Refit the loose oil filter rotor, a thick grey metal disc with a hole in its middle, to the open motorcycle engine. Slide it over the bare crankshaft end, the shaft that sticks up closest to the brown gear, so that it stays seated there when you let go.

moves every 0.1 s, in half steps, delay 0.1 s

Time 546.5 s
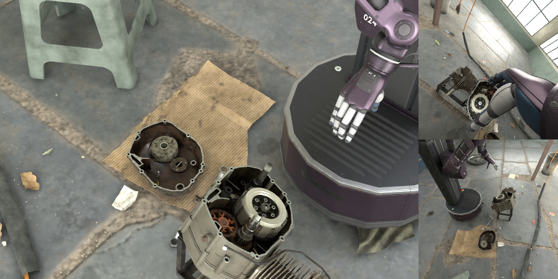C553 R566741442500600500433500426081t513490603i518589604m503590605r489590602l476588586e537662496

hold
Rt500499500i500502500
Rt500493497i500508496m500505498r500502499
Rt500486493i500514493m500511494r500508496l500504497
Rt499483489i500518488m500516490r500512493l499510493
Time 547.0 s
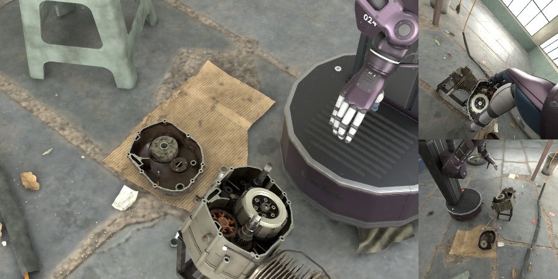C553 R566741442500600500433500426081t512486602i518592603m503592604r489591602l476588586e537662496

Rt500486489i500515489m500516488r500518487l498515486
Ri500510492r500513490l498513488
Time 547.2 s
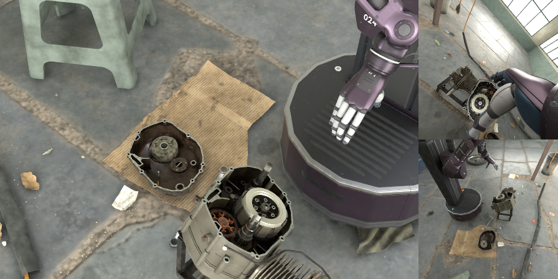C553 R566741442500600500433500426081t512475595i518603597m503602598r489599597l476593582e537662496

Rt500496496i500506494r500509493l499508492
Rt500498498i500505495m500502498
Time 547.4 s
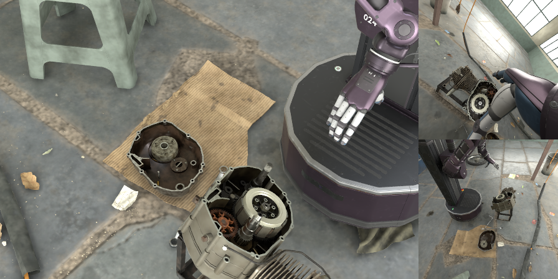C553 R566741442500600500433500426081t512470590i518607594m503609592r489609590l475601575e537662496

Ri500504495l499503496
Ri500504495l499503496
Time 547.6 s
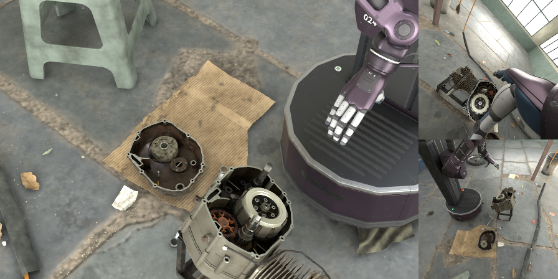C553 R566741442500600500433500426081t512469589i517609593m503611591r489611588l475603572e537662496

Ri500504496
Ri501503496
Ri501503496
Ri501503496
Ri500503496
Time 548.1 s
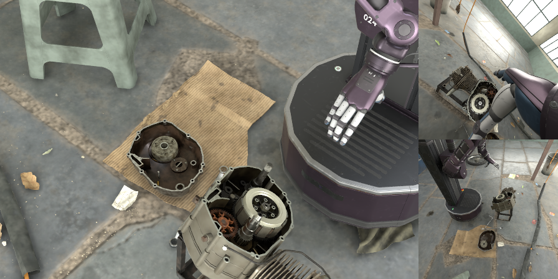C553 R566741442500600500433500426081t512469589i517610592m503611591r489611588l474605569e537662496

Ri500502497l500501499
Ri500502497
Ri500502497
Ri500502497
Ri500502497
Ri500502497
Ri500502496
hold
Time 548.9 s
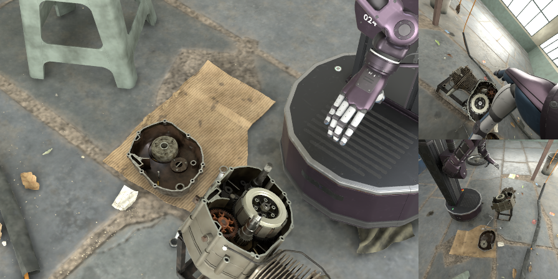C553 R566741442500600500433500426081t512469589i517611591m503611591r489611588l474605569e537662496

hold
Ri500499500
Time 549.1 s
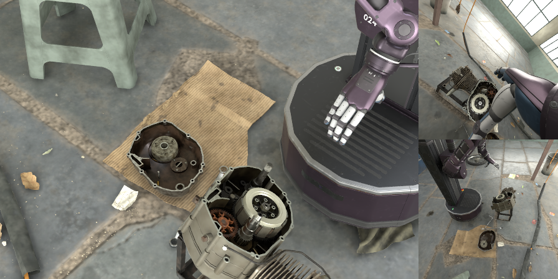C553 R566741442500600500433500426081t512469589i518612589m503611591r489611588l474605569e537662496

R492504503t500501500i500497502r500499501l500499501e490508500
R475516510500504500500t500505503i500495504m500498501e472516502
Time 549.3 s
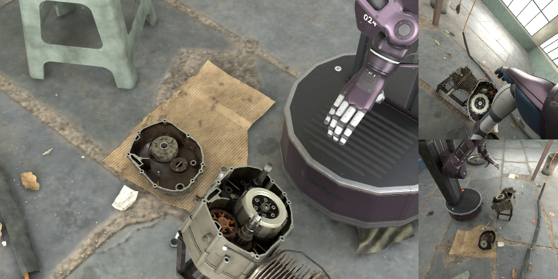C553 R566741442500600500433500426081t512469589i517610590m503611591r489611588l474605570e536662496

R451530517500508500500t500502502i500499501m500499500r500498501l501499502
R429544524503512501500t500506504i500496502m500498501
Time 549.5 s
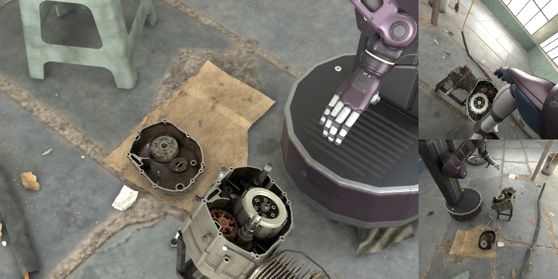C553 R561744443500600500431500428081t512471591i517608592m503609591r489610589l474605571e532664497

R417552530503514501500t500500501i500499501m500500501r500498501l501499502
R410558535503516501500t500504503i500496503m500499501
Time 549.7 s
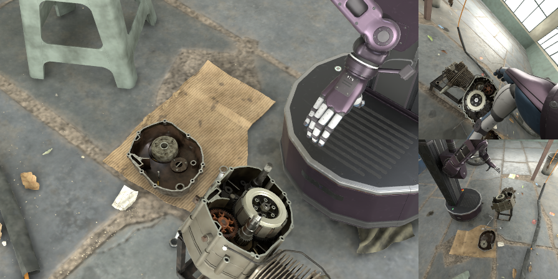C553 R553749446500600501427501431081t512473593i517606592m503609592r489609589l475603572e527667499

R408560539503516501500t500497498i500499501m500499502r500498502l500499501
R412560541503516501500t500501501m500499501
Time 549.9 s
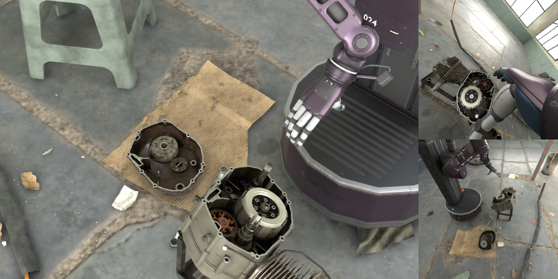C553 R543755450501600502424502435081t512474593i517605594m503609592r489608590l475603573e520671501

R413560543501516502500t500507504i500496502m500497501r500498502l500499501e449534528
R415560546501516502500t500501501i501500500m500499500e452534528
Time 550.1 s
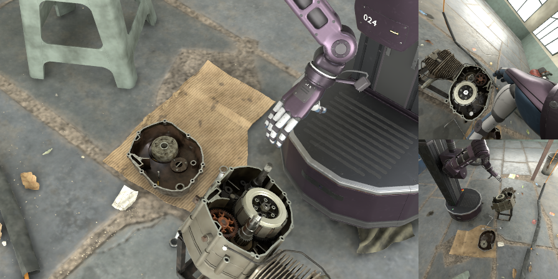C553 R535761454501600502420502440081t512475594i517604594m503608593r489607591l475602573e515674504

R415560549503516501500t500505503i500497502m500497501r500498501l501499502
R417562552504518502500t500498499i500502499m500500501
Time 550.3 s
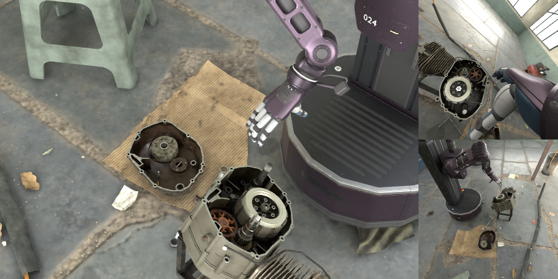C553 R526767459501600503417502444081t513476595i518604594m503606593r490606592l475602574e510678507

R418564554504518502500t500504502i500498501m500499501r500498501l501498502e446552544
R422562556504518502500t500497498i500500501m500500501r500499501e444562553
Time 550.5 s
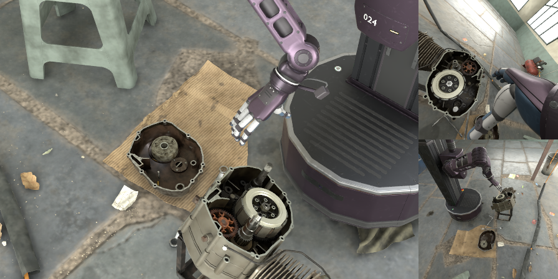C553 R518774464501600504414503449081t512477595i518603595m503606594r490605592l476600576e505683511

R423562560503518501500t500499500i500500501r500498502l500499500e443572566
R427562560501518502500t500507504i500496502m500498501e450570568
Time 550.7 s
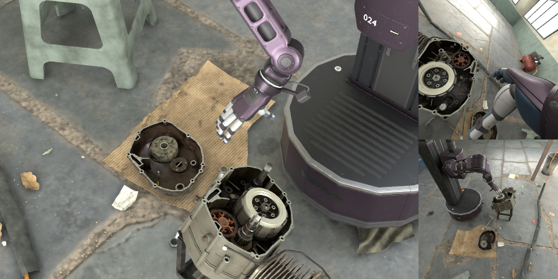C553 R510780470501600505411503455081t512476595i518603595m503606595r490604593l476598578e499690518

R428564564502518503500t500501501i500498501m500496503r500498502l500501500e456574574
R429562566504518502500t500503501i500495502m500498501e464578578
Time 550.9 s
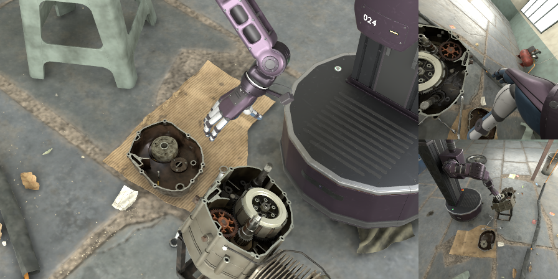C553 R502786476501600506408503460081t513481598i518600597m503604596r490603594l477598578e494697525

R431562569504518502500t500494497i500500501m500499501r500498501l500500499e469574586
R435562571504518502500t500501500m500499500e480570581
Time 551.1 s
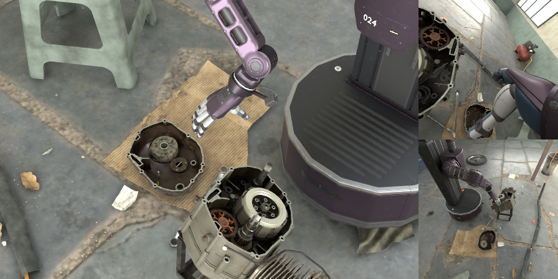C553 R495793483501600507406503466081t513479597i518599597m503603596r490602595l476598578e491705533

R439564573502518503500t500510505i500496502m500496502r500498501l500499501e487568584
R440564575502520503500t500502502i500499501m500499502
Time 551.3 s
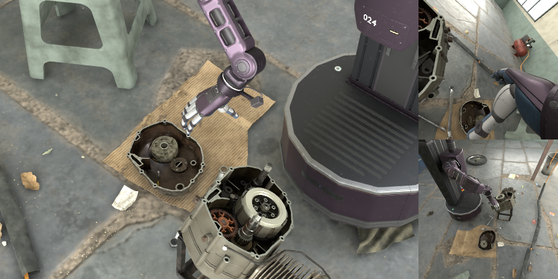C553 R489799491501600508404503472081t513481598i518599598m503602597r490601596l476597578e490711541

R441562577504520502500t500506503i500495502m500499501r500498501l500499502e503568583
R444560577504518502500t500494497i500501500m500499501r500499501e508562579
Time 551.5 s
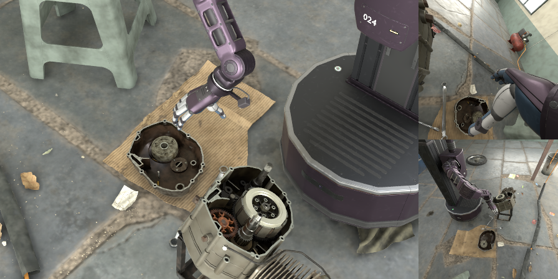C553 R483806498501600510402503479081t512483600i518598599m503601598r490600596l476597578e490718549

R446560583504518502500t500499499i500499500m500499500r500498501l500498502e513554571
R447560582502518503500t500506502i500497502m500497501r500499501e514544556
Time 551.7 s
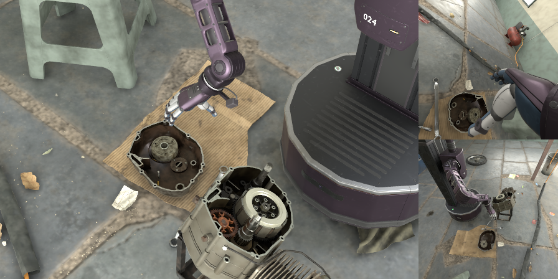C553 R477812507501599511401503485081t513481598i518597599m503600598r490599597l476596579e491723556

R448562584502520503500t500500501i500499501m500497503r500498501l500498501
R448562584502520503500t500504502i500498501m500499501
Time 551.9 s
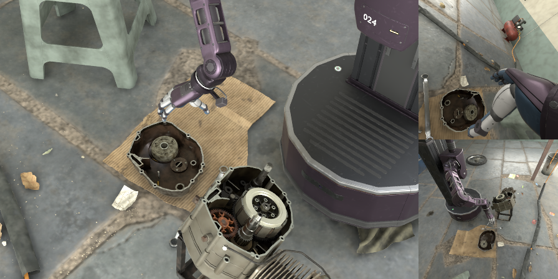C553 R472818515501599512400502492081t512485600i517595600m503599599r490598597l476595581e492727561

R449560581504518502500t500496498i501500500m500499501r500498501l500499501e513532525
R449560581504518502500t500502500i500497501m500498500
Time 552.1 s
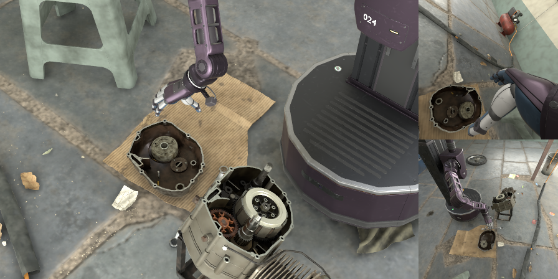C553 R467825523501599513400502498081t512485600i518595600m503598600r490597598l476594581e493730563

R448562584504518502500t500510503i500493503m500496501r500498501l500499501
R449560581502518503500t500501501i500501500m500501500
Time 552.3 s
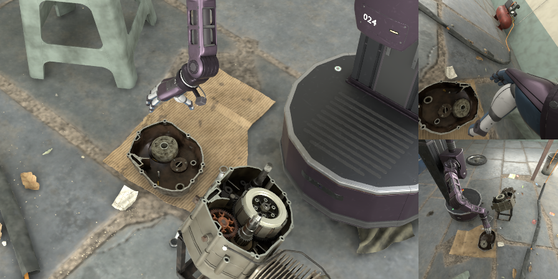C553 R461831532502599514400501505081t512487601i518592602m503596600r490596598l476594581e494733564

R454554575504518502500t500506502i500498501m500498501r500499501l500499501
R462546562503516501500t500495498i500503499m500502500
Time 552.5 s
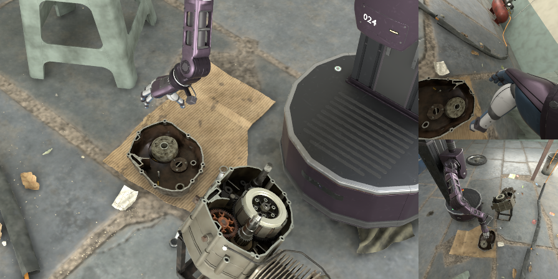C553 R456837540502599515401501511081t512488602i518593602m503597601r490595599l476593582e495736564

R472532544501510502500t500507502i500496502m500498501
R486514522t500497499i500501499m500501500
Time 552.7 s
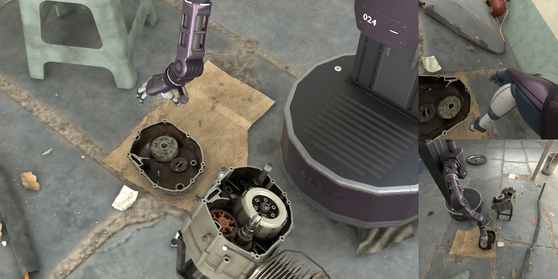C553 R453841544503599515401501515081t512489602i518592602m503597601r490595599l476593582e496739563

R496502508501502502500t500507502i500496501m500498501
Rt500493498i500503499m500499501
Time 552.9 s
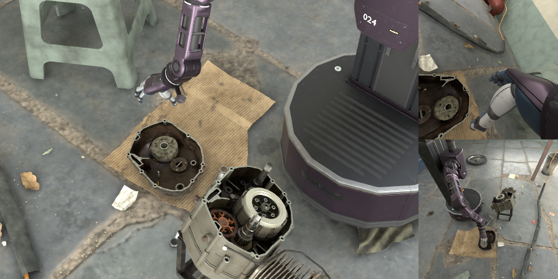C553 R452841545503599516401500516081t512490602i518591602m503596601r490595599l476593582e496740563

hold
hold
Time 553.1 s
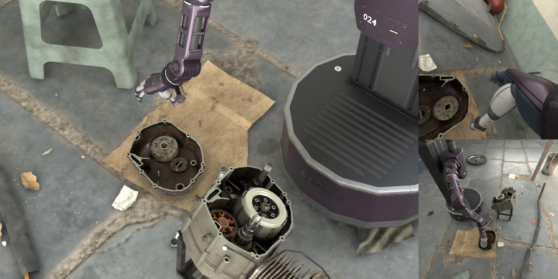C553 R452841545503599516401500516081t512487601i518593602m503595602r490595599l476593582e496740562

hold
hold
R502498499
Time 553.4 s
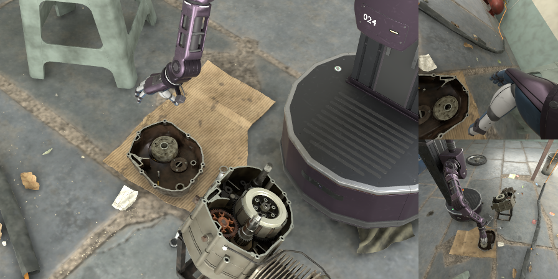C553 R453841545503599516401500516081t512484601i518594602m503595602r490595599l476593582e496740562

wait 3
R500500500
R500508500e499510498
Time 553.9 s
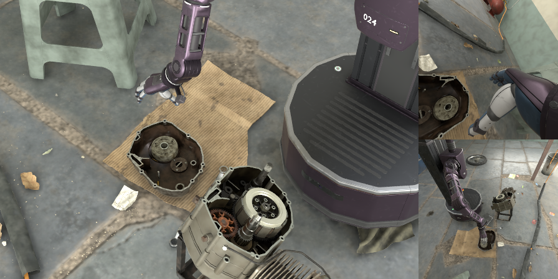C553 R453841545503599516401500516081t512484601i518594602m503595602r490595599l476593582e496740562

R502522499e499524498
R502536499e499538498
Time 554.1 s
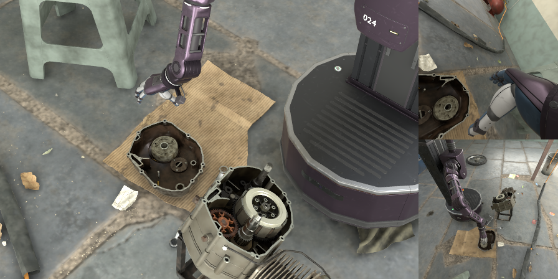C553 R453843545503599516401500516081t512484601i518594602m503595602r490595599l476593582e496742562

R502548499e501548497
R500558500e503558493
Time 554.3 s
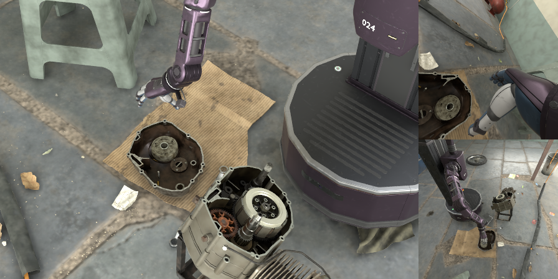C553 R453848545503599516401500516081t512484601i518594602m503595602r490595599l476593582e496746562

R500554500e501554494
R500546500e501548497
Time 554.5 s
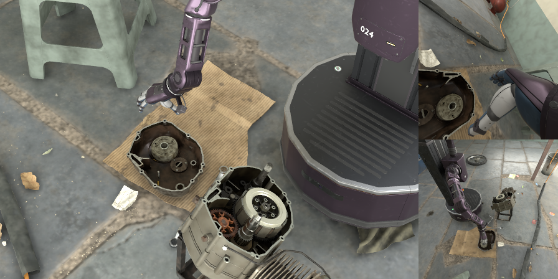C553 R453854545503599516401500516081t512484601i518594602m503595602r490595599l476593582e496752561

R502542499e500544500
R502542499e500544500
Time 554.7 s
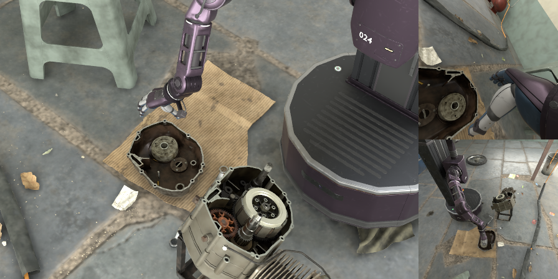C553 R453858545503599516401500516081t512484601i518594602m503595602r490595599l476593582e496756561

R500542500e500546500
R500540500e501544502
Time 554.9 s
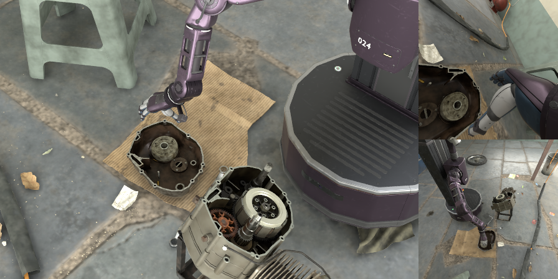C553 R453863545503599516401500516081t512484601i518594602m503595602r490595599l476593582e496761561

R500538500e501542502
R500540500e500542500
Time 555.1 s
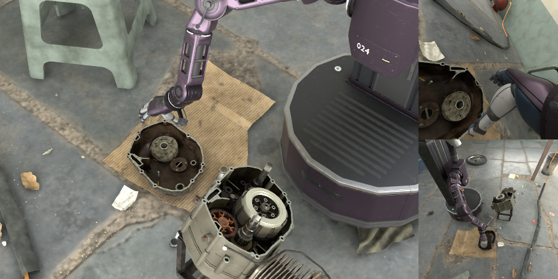C553 R453867545503599516401500516081t512484601i518594602m503595602r490595599l476593582e496765561

R500542500e499544498
R500542500e498544501
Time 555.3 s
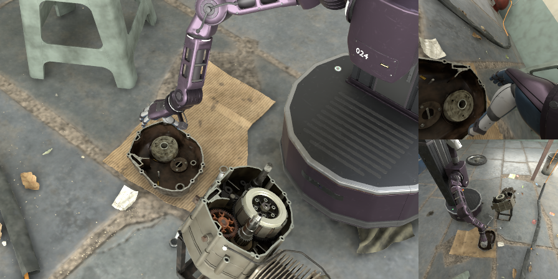C553 R453871545503599516401500516081t512484601i518594602m503595602r490595599l476593582e496769561

R502534499e497538507
R500520500e499524506
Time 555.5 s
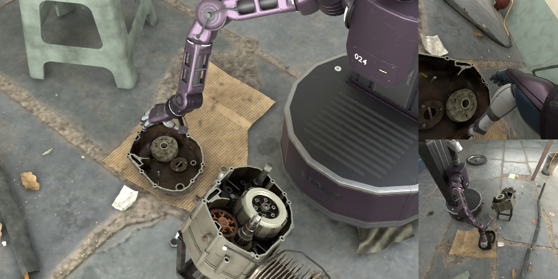C553 R453875545503599516401500516081t512484601i518594602m503595602r490595599l476593582e496773562

R500506500
hold
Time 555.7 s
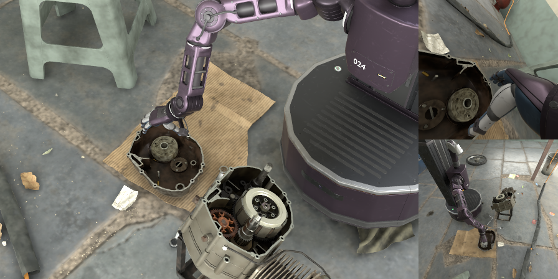C553 R453876545503599516401500516081t512484601i518594602m503595602r490595599l476593582e496774562

hold
hold
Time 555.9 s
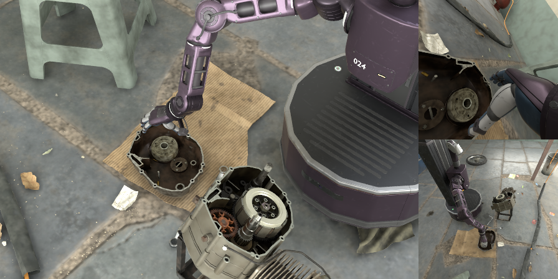C553 R453876545503599516401500516081t512484601i518594602m503595602r490595599l476593582e496774562

hold
R501520502
R498540504
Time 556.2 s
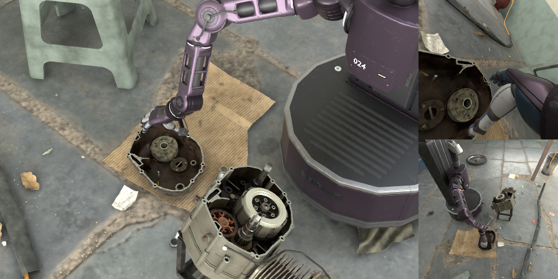C553 R453876545503599516401500516081t512484601i518594602m503595602r490595599l476593582e496775562

R498556504
R498562504
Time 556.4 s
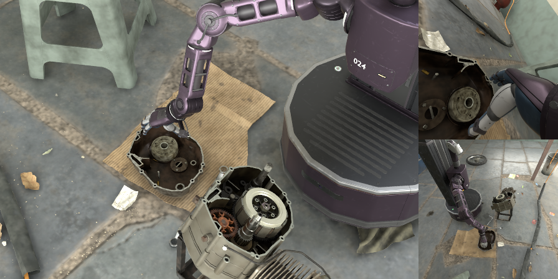C553 R452881546503599516401500516081t512484601i518594602m503595602r490595599l476593582e497780558

R499562503
R499556503
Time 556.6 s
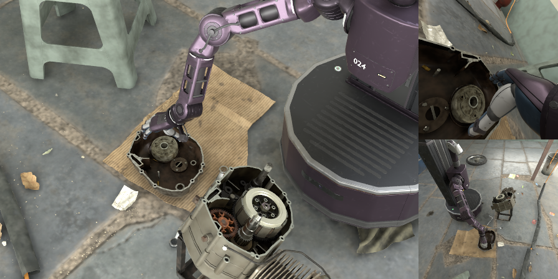C553 R452888546503599516401500516081t512484601i518594602m503595602r490595599l476593582e500786555

R501546502
R500536500
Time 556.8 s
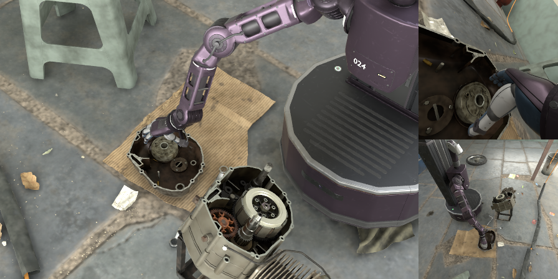C553 R452893546503599516401501516081t512484601i518594602m503595602r490595599l476593582e503792551

R500530500
R500524500
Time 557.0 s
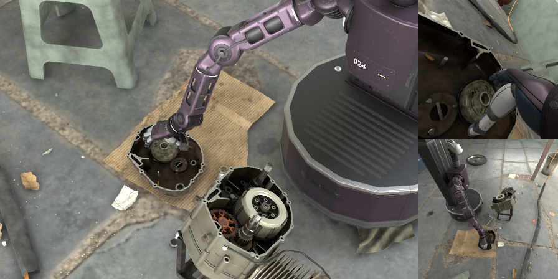C553 R452897546503599516401500516081t512484601i518594602m503595602r490595599l476593582e506796549

R502514499
hold
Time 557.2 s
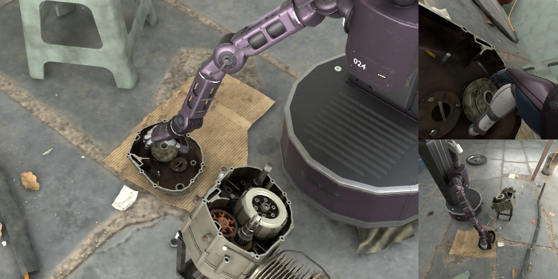C553 R452899546503599516401500516081t512484601i518594602m503595602r490595599l476593582e508799547

hold
Rt501504502i500494503m500494503r500494503l500492505
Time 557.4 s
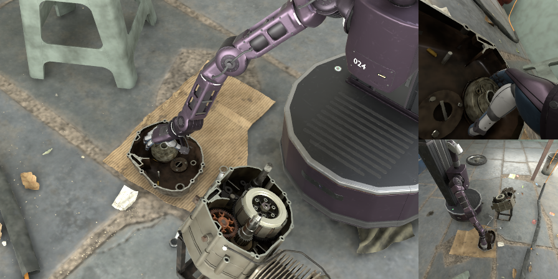C553 R452899546503599516401500516081t512484601i518594602m503595602r490595599l476593582e508799547

Rt500512504i500488504m500488503r500488503l500487508
Ri500487503m500488502r500488502
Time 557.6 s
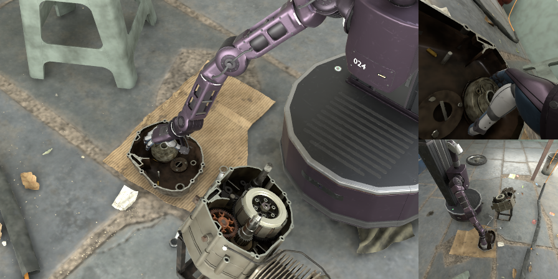C553 R452899546503599516401500516081t513488602i518589604m503590604r490590602l476586587e508799547

Rt500507502i500499500m500490501r500488501
Rt500497499i500497501m500499500r500494500
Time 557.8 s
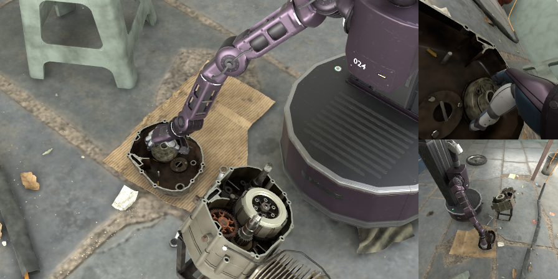C553 R452899546503599516401500516081t512490603i518586604m503585605r490582602l476580590e508799547

Rt500509502i500491503m500496501
Rt501524503i499481503m500493501r500498500
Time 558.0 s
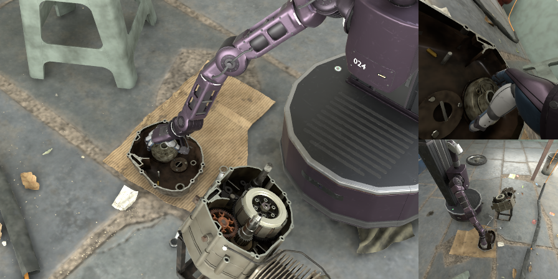C553 R452899546503599516401500516081t512488602i518586605m503585605r490580602l476580590e508799547

Rt501536502i499478502m500490500r500496500
Rm500491500
Rm500490500r500495500
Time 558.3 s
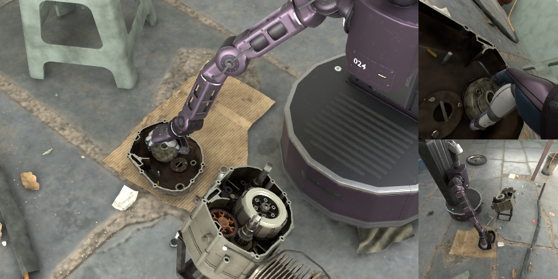C553 R452899546503599516401500516080t513492603i517585605m503585605r489580602l476580590e508799547

Rm500489500
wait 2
R498488501
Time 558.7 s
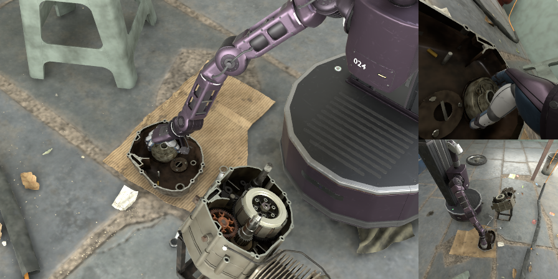C553 R452899546503599516401500516080t513492603i517585605m503585605r489580602l476580590e508799547

R498474501
R498452501
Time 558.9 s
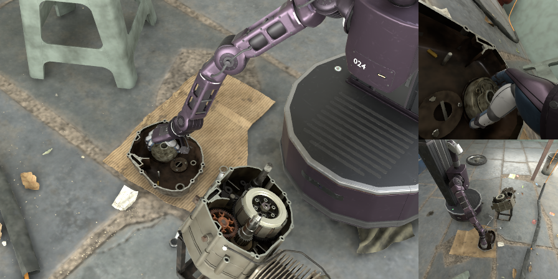C553 R452898546503599516401500516080t514492604i517585605m503585605r489580602l476580590e505796549

R500436500t498531500
R500416500
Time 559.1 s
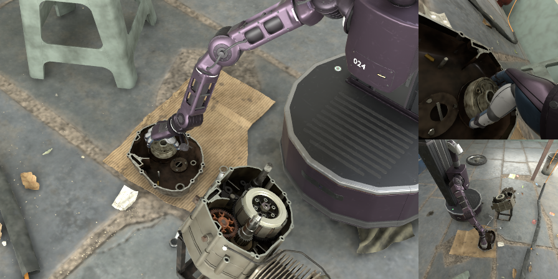C553 R452892546502599516401500516080t514493604i517585605m503585605r489580602l476580590e501789553

R500408500
R500414500
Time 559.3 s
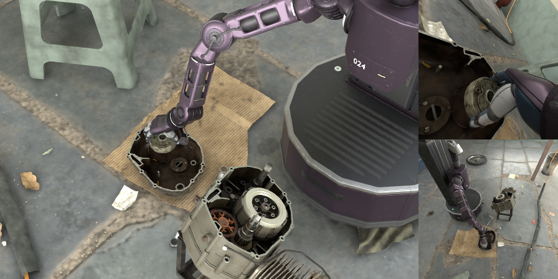C553 R452883546502599516401500516080t514494604i517586604m503585605r489580602l476580590e497780559

R500434500t497530501i500477503r501493501
R500460500
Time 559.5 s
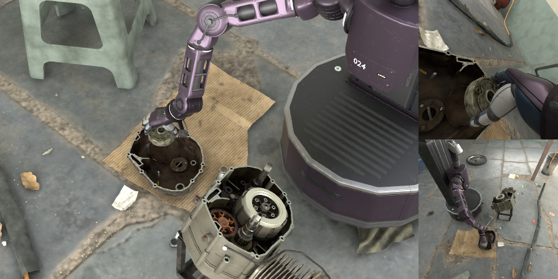C553 R452876546502599516401500516080t514493604i517586604m503586605r489581602l476580590e496775563

hold
Rt497530500r501494501
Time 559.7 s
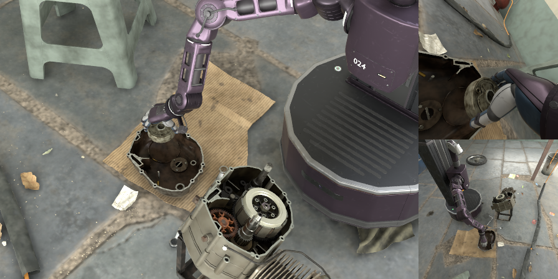C553 R452874546503599516401500516080t513492604i518586605m503585605r489580602l476580590e496773564

hold
hold
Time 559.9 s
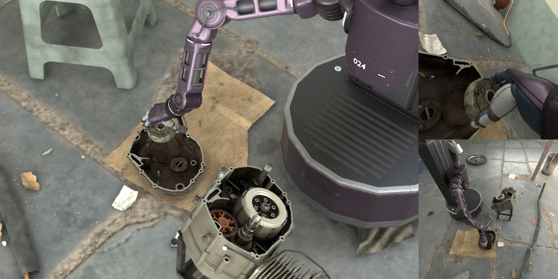C553 R452874546503599516401500516080t512493604i518586605m503585605r490581602l476580590e496773564

hold
R507476485500492500500m500487500r501495500e495482506
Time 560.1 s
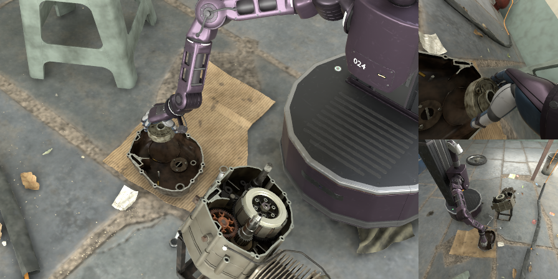C553 R452874546503599516401500516080t512493604i518586604m503586605r490581602l476580590e496773564

R516454470499486503500e493468515
R523432453499478503500
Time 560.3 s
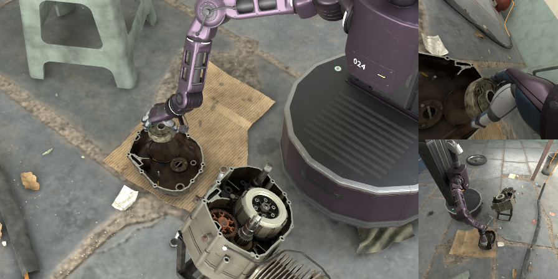C553 R453871544501599516401500511080t512493604i518586604m503586605r490581602l476580590e495770565

R528420442499474503500
R530410434499470503500
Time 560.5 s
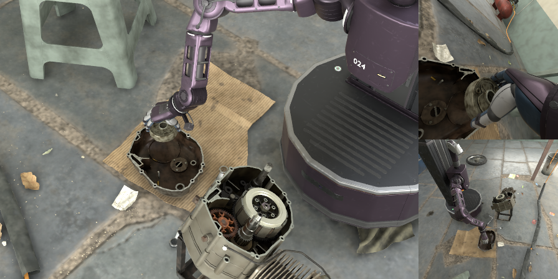C553 R456863538499599516400499503080t512493604i518586604m504586605r490581602l476580590e495765569

R530408434499470503500
R531408432501470502500
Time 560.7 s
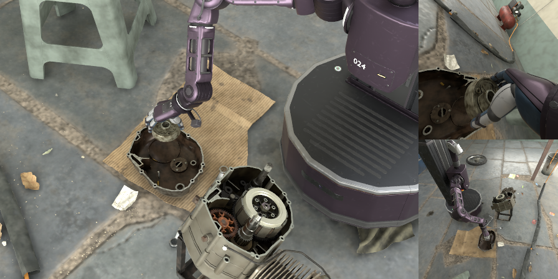C553 R459854532496599515400497492080t512493604i518586604m504586605r490581602l476580590e495761572

R531406432501470502500
R532406430499468503500t499529501r501494501
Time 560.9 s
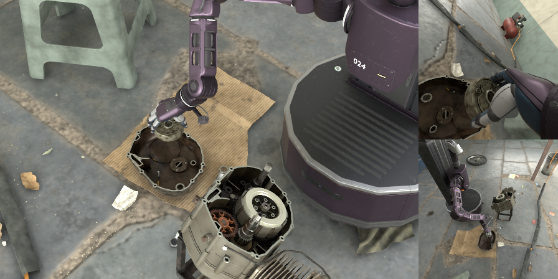C553 R462845525494599515402497482080t512493604i518586604m504586605r490581602l476580590e495758574

R533408431499468503500
R533410431499470503500
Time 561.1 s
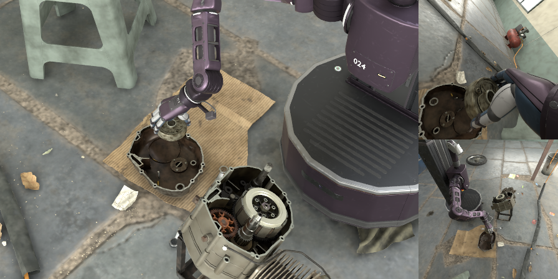C553 R465836518491599514404496471080t512493604i518586605m504586605r490581602l476580590e496756575

R535410430499470503500e495474493
R536412429499468503500e493472486
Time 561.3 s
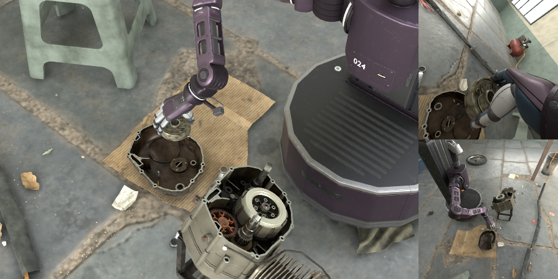C553 R468827511489598513408495461080t512493604i518586605m504585605r490581602l476580590e495753575

R538416428501468504500
R541418426502468506500t500530501r501495500
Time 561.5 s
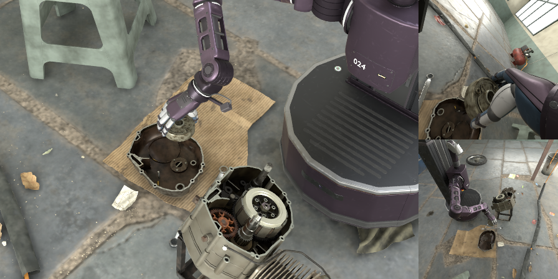C553 R472819504486598512413493451080t512493604i518586605m504585605r490581602l476580590e495750573

R542420423502468506500
R543422422502468506500
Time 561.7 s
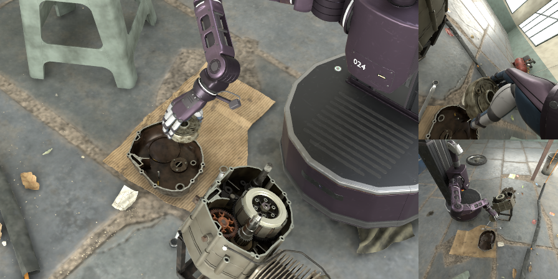C553 R476811496482598511419492442080t512493604i518586605m504585605r490581602l476580590e493748569

R546426422503468508500
R550432420503468508500
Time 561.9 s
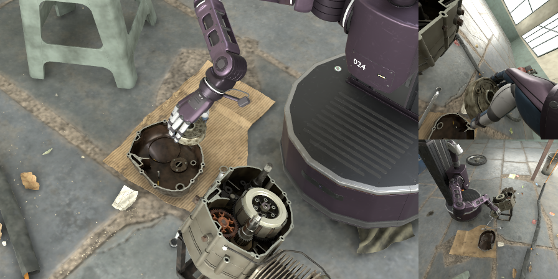C553 R480803488479597509426490433080t512493604i518586605m504585605r490581602l476580590e492745564

R553434418504466509500
R556440416502466511500e496448420
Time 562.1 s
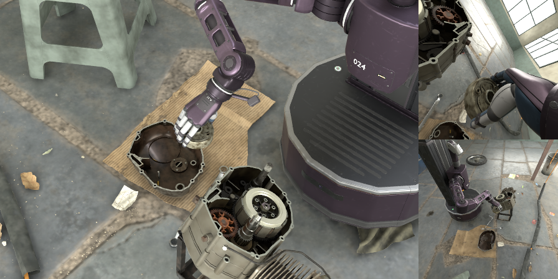C553 R486797480475596508435489425080t512493604i518586605m504585605r490581602l476580590e491742557

R559446413503468512500e501440412
R563454411502468513500t501529501r500494501e509438404
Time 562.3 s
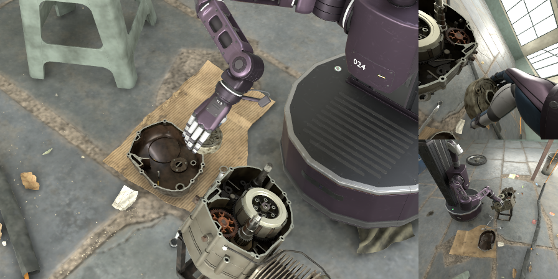C553 R491792471470595506445488418080t512493604i518586605m504585605r490581602l476580590e491736549

R565462412503468515500e515444405
R570470411504466517500e523452399
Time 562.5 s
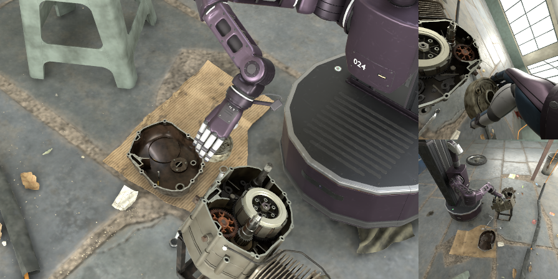C553 R497788462465593503455486412080t513493604i518586605m504585605r490581603l476580590e492730539

R572476410504468517500e525466403
R573482411502468518500e531478404
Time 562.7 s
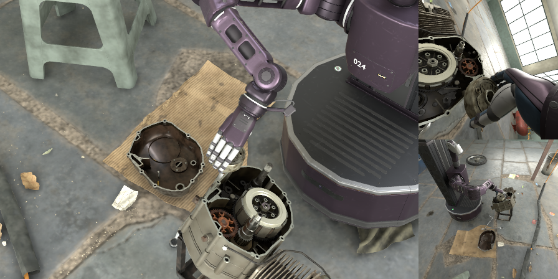C553 R504786453459591501466485407080t514493604i518586605m504585605r490580603l476580590e495726528

R573484411502468518500
R574484410502468518500t498529501r501496500
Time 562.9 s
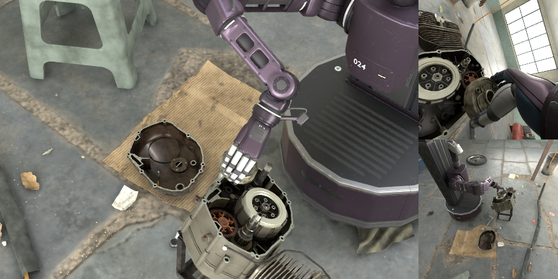C553 R511784444453588497478485404080t514493604i518586605m504585605r490580603l476580590e498724519

R570486411504470517500
R555502421503472515500
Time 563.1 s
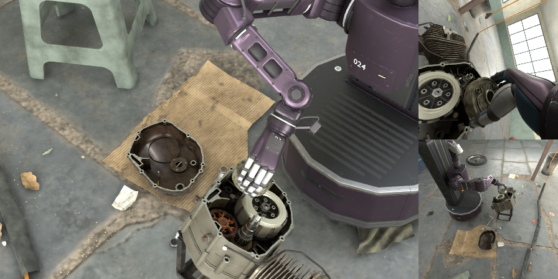C553 R518783435449586493489485402080t514493604i518586605m504585605r490581602l476580590e503723510

R535520435502478513500
R512530458500486507500t497529501r501495500
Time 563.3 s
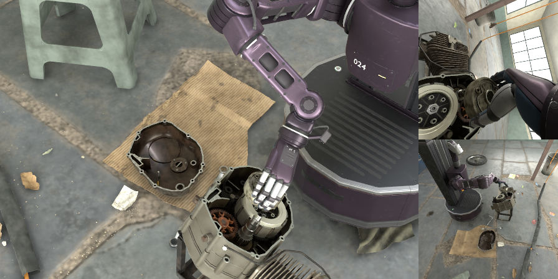C553 R522785428446583490497486401080t514493604i518586605m504585605r490581602l476580590e506725504

R497530478
R491518494
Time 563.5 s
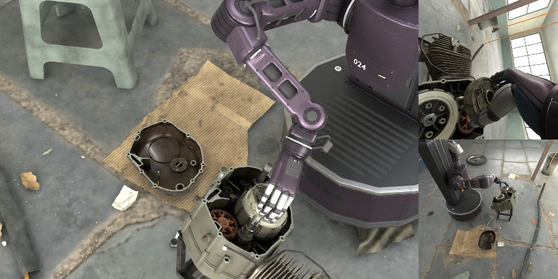C553 R522788425445583488500486401080t514493604i518586605m504585605r490581602l476580590e507727502

hold
hold
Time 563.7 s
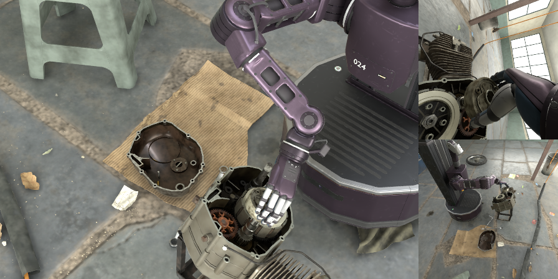C553 R521789425445583488500486401080t513493604i518586605m504585605r490581602l476580590e506728502

hold
Rt496529501
hold
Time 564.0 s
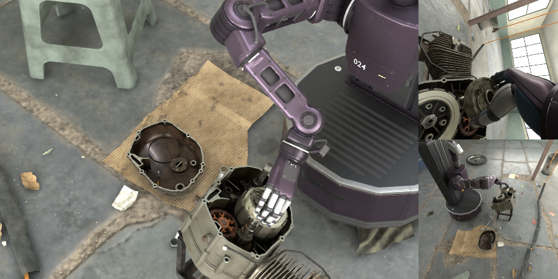C553 R521789425445583488500486401080t513493604i518586605m504585605r490581602l476580590e506728502

hold
R502502499499500503500
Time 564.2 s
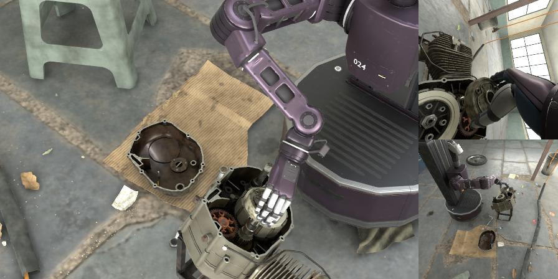C553 R521789425445583488500486401080t512493603i518586605m504585605r490581602l476580590e506728502

R501510497501498504500
R498514497501498504500
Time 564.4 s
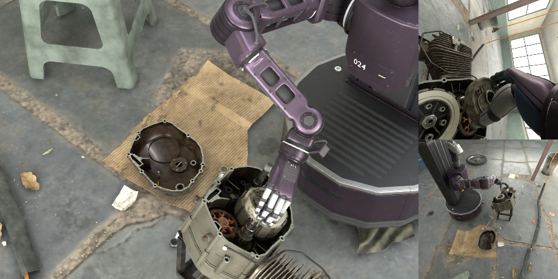C553 R521790424444582488501486401080t512492603i518586605m504585605r490581602l476580590e506729501

R495516496
R493516497
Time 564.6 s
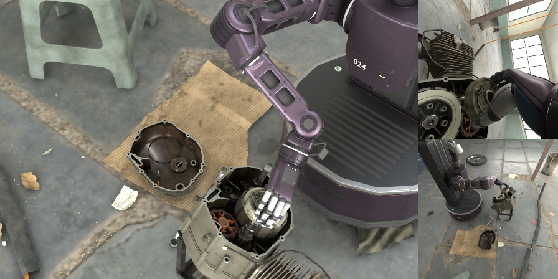C553 R521792424444582488501486401080t512492603i518586605m504585605r490581602l476580590e506730501

R493518497
R493516497t499529501i499477502r501494501
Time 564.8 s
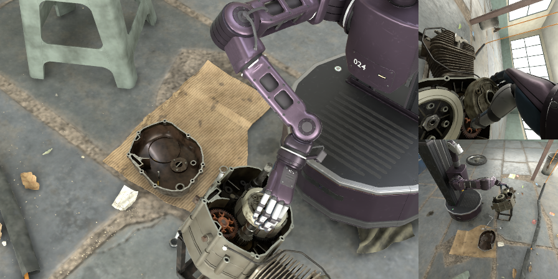C553 R520794424444582488501486401080t512492603i518586605m504585605r490581602l476580590e506731501

R493512497
R494506499502492503500
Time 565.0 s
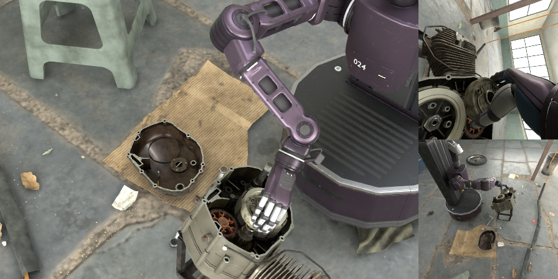C553 R519796423444582488501486401080t512493603i518585605m504585605r490581602l476580590e506733500

R497502499505486504500
Rt500529501r500495500
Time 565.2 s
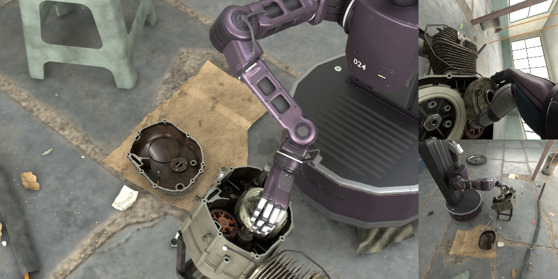C553 R518796423443581486506488401080t512493603i518585605m504585605r490581603l476580590e505732501

R502500499500502500500
R502500499493514497500
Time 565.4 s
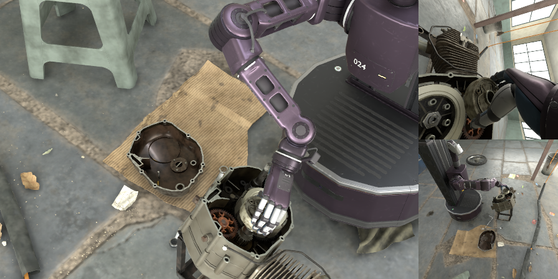C553 R518796423443581486506488401080t512493604i518585605m504585605r490581602l476580590e506732501

R502502499491520497500
R501502502491518497500
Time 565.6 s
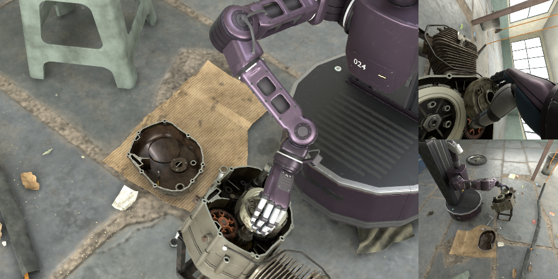C553 R519796423443581488500485401080t512493604i518585605m504585605r490581602l476580590e506733500

hold
R498500501501498502500
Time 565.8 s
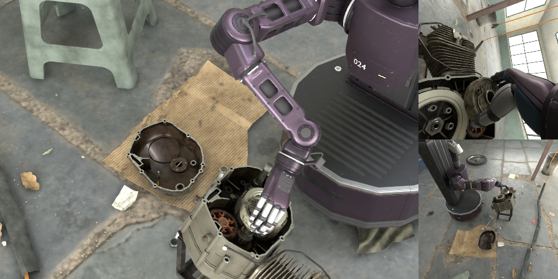C553 R519797423444582488495483402080t513493604i518585604m504585605r490581602l476580590e506735500

R498498501507488503500
hold
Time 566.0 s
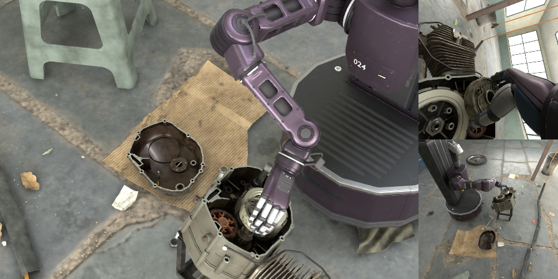C553 R518797423443581488499485401080t513493604i518585604m504585605r490581602l476580590e506734500

R500498500503494501500
hold
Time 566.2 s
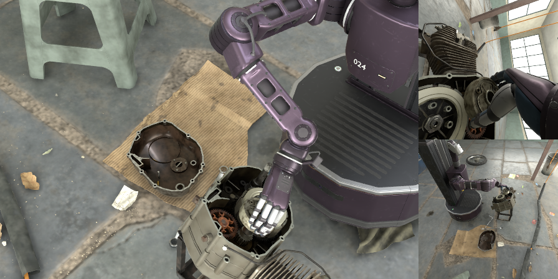C553 R518797423443582487501486401080t513493604i518585604m504585605r490581602l476580590e506734500

hold
hold
R500502500
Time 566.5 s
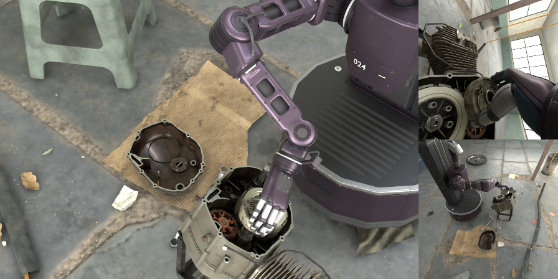C553 R518797423444582487502486401080t513493604i518585604m504585605r490581602l476580590e506734501

R497508499t497528501r501494501
R496512498
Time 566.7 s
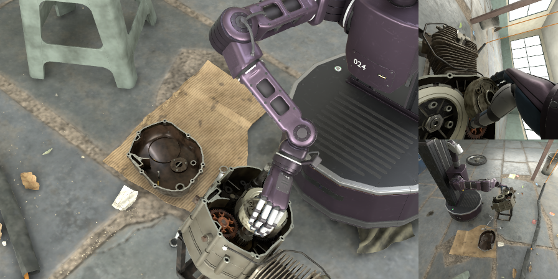C553 R518798423444582487502486401080t513493604i518585604m504585605r490580602l476580590e505734500

R496510498
R497506499r501495500
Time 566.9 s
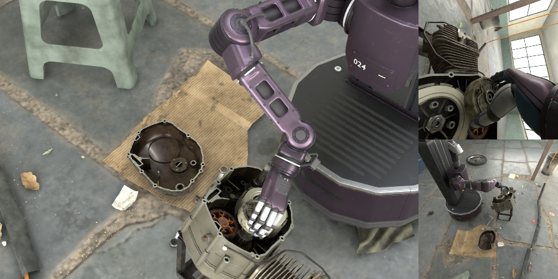C553 R517799423444582487502486401080t513492604i518585605m504585605r490580603l476580590e505735500

hold
hold
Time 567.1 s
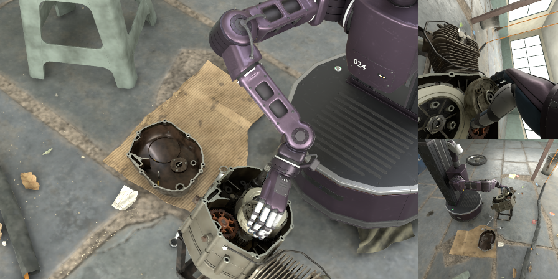C553 R517799423443581487502486401080t513493604i518585605m504585605r490580602l476580590e505736500

Rt498514502i499489502m500494501r500498500
Rt500499500i500499500m500499500r500500501
Rt500498500i500502500m500502500r500502500l500502499
Rt500497499i500503500m500504500r500503500l500504498
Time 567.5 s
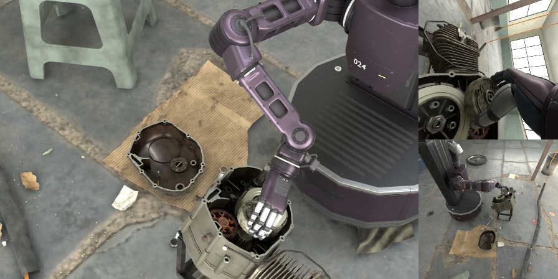C553 R517800423443581487502486401081t513489603i518587604m504586605r490582603l476580590e505736500

Rt500495498i500508497m500510496r500512498l500510494
Rt500490495i499510495m500511495r500514496l501510494
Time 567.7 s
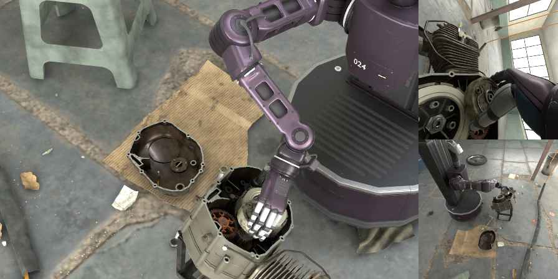C553 R517800423443581487502486401081t513488602i518591603m504590604r490586602l476584588e505736500

Rt500493496i499508495m500507497
R502500499t499497498i500503498l500506496
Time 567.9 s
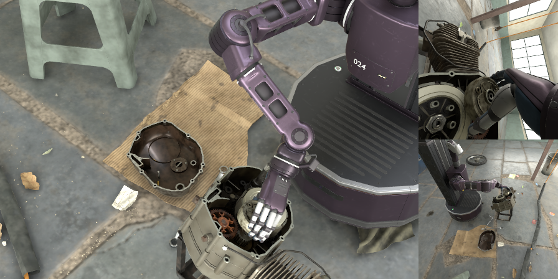C553 R517800423443581487502486401081t513480599i518598600m504597601r490595599l477591584e505736500

Rt500501500i500499500
Rt501501501i500498501
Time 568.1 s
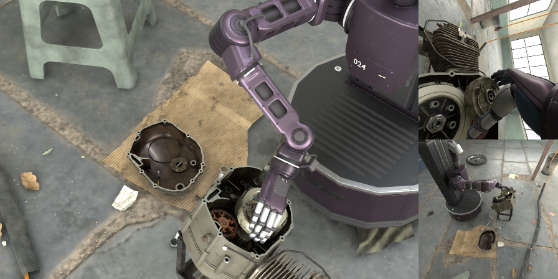C553 R517800423443582487502486401081t513481599i518598599m504597601r490596599l477593582e505736500

Rt501501500
Rt500501500
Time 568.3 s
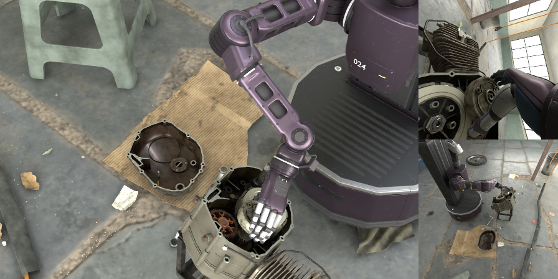C553 R517800423443582487502486401081t514482600i518597600m504597601r490596599l477594581e505736500

R504492502t499501500
R511478505t499500500
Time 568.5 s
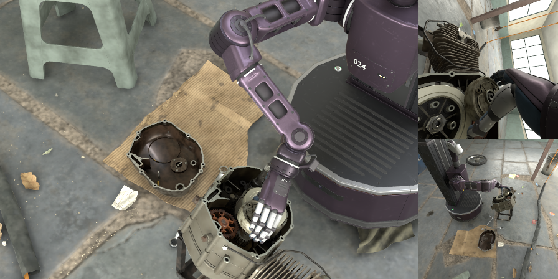C553 R517800423443582487502486401081t513483599i518596600m504597601r490596599l476594581e505735500

R520458508r499501500
R528440510
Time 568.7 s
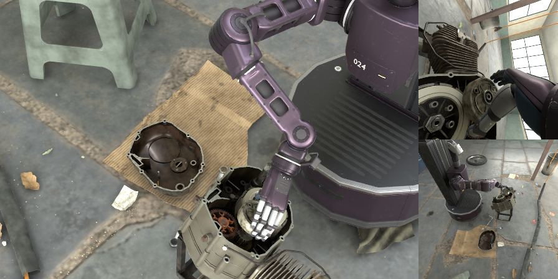C553 R519796424443582487502486401081t513483599i518596600m504597601r490597599l476594581e506733501

R534430511
R537426511
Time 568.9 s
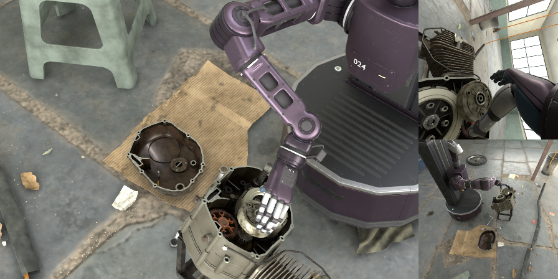C553 R522789425443581487502486401081t513482599i518596600m504597601r489597598l476594581e507728501

R534432511
R527444508
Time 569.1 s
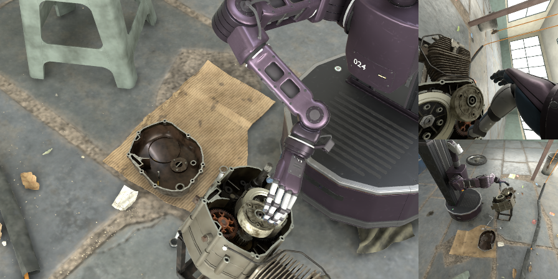C553 R525782426443581487502485401081t513482599i518596600m504597601r489597599l476594581e508723502

R519464506
R509482503
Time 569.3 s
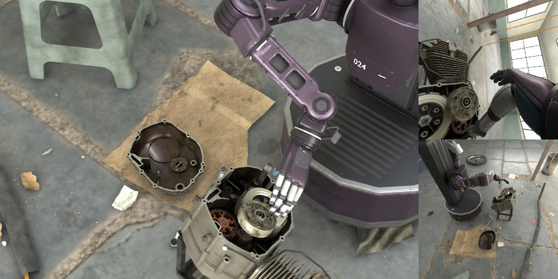C553 R527778426443581487502486401081t513482599i518596600m504597601r489597599l476594581e509720502

hold
hold
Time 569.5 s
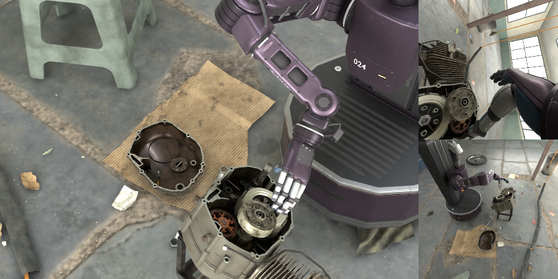C553 R528777427443582487502486401081t513482599i518596600m504597601r489597599l476594581e509720503

R500500500
hold
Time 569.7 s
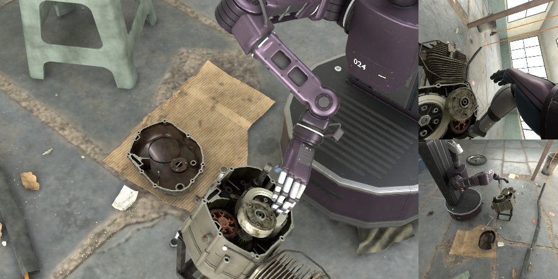C553 R528777427443582487502486401081t513482599i518596600m504597601r489597599l476594581e509720503

hold
hold
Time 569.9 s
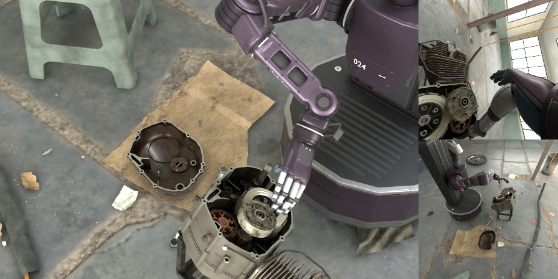C553 R527777427443582487502486401081t513482599i518596600m504597601r489597599l476594581e509720503

hold
hold
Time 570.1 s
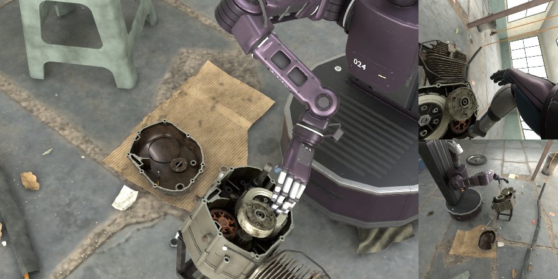C553 R527777427443582487502486401081t513482599i518596600m504597601r489597599l476594581e509720503

hold
hold
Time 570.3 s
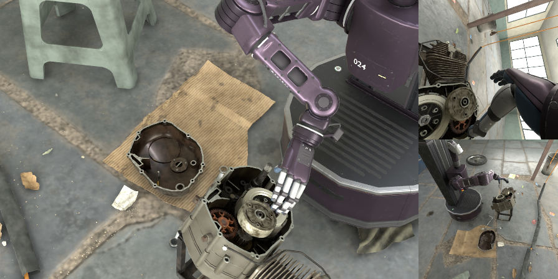C553 R527777427443582487502486401081t513482599i518596600m504597601r489597599l476594581e509720503

done
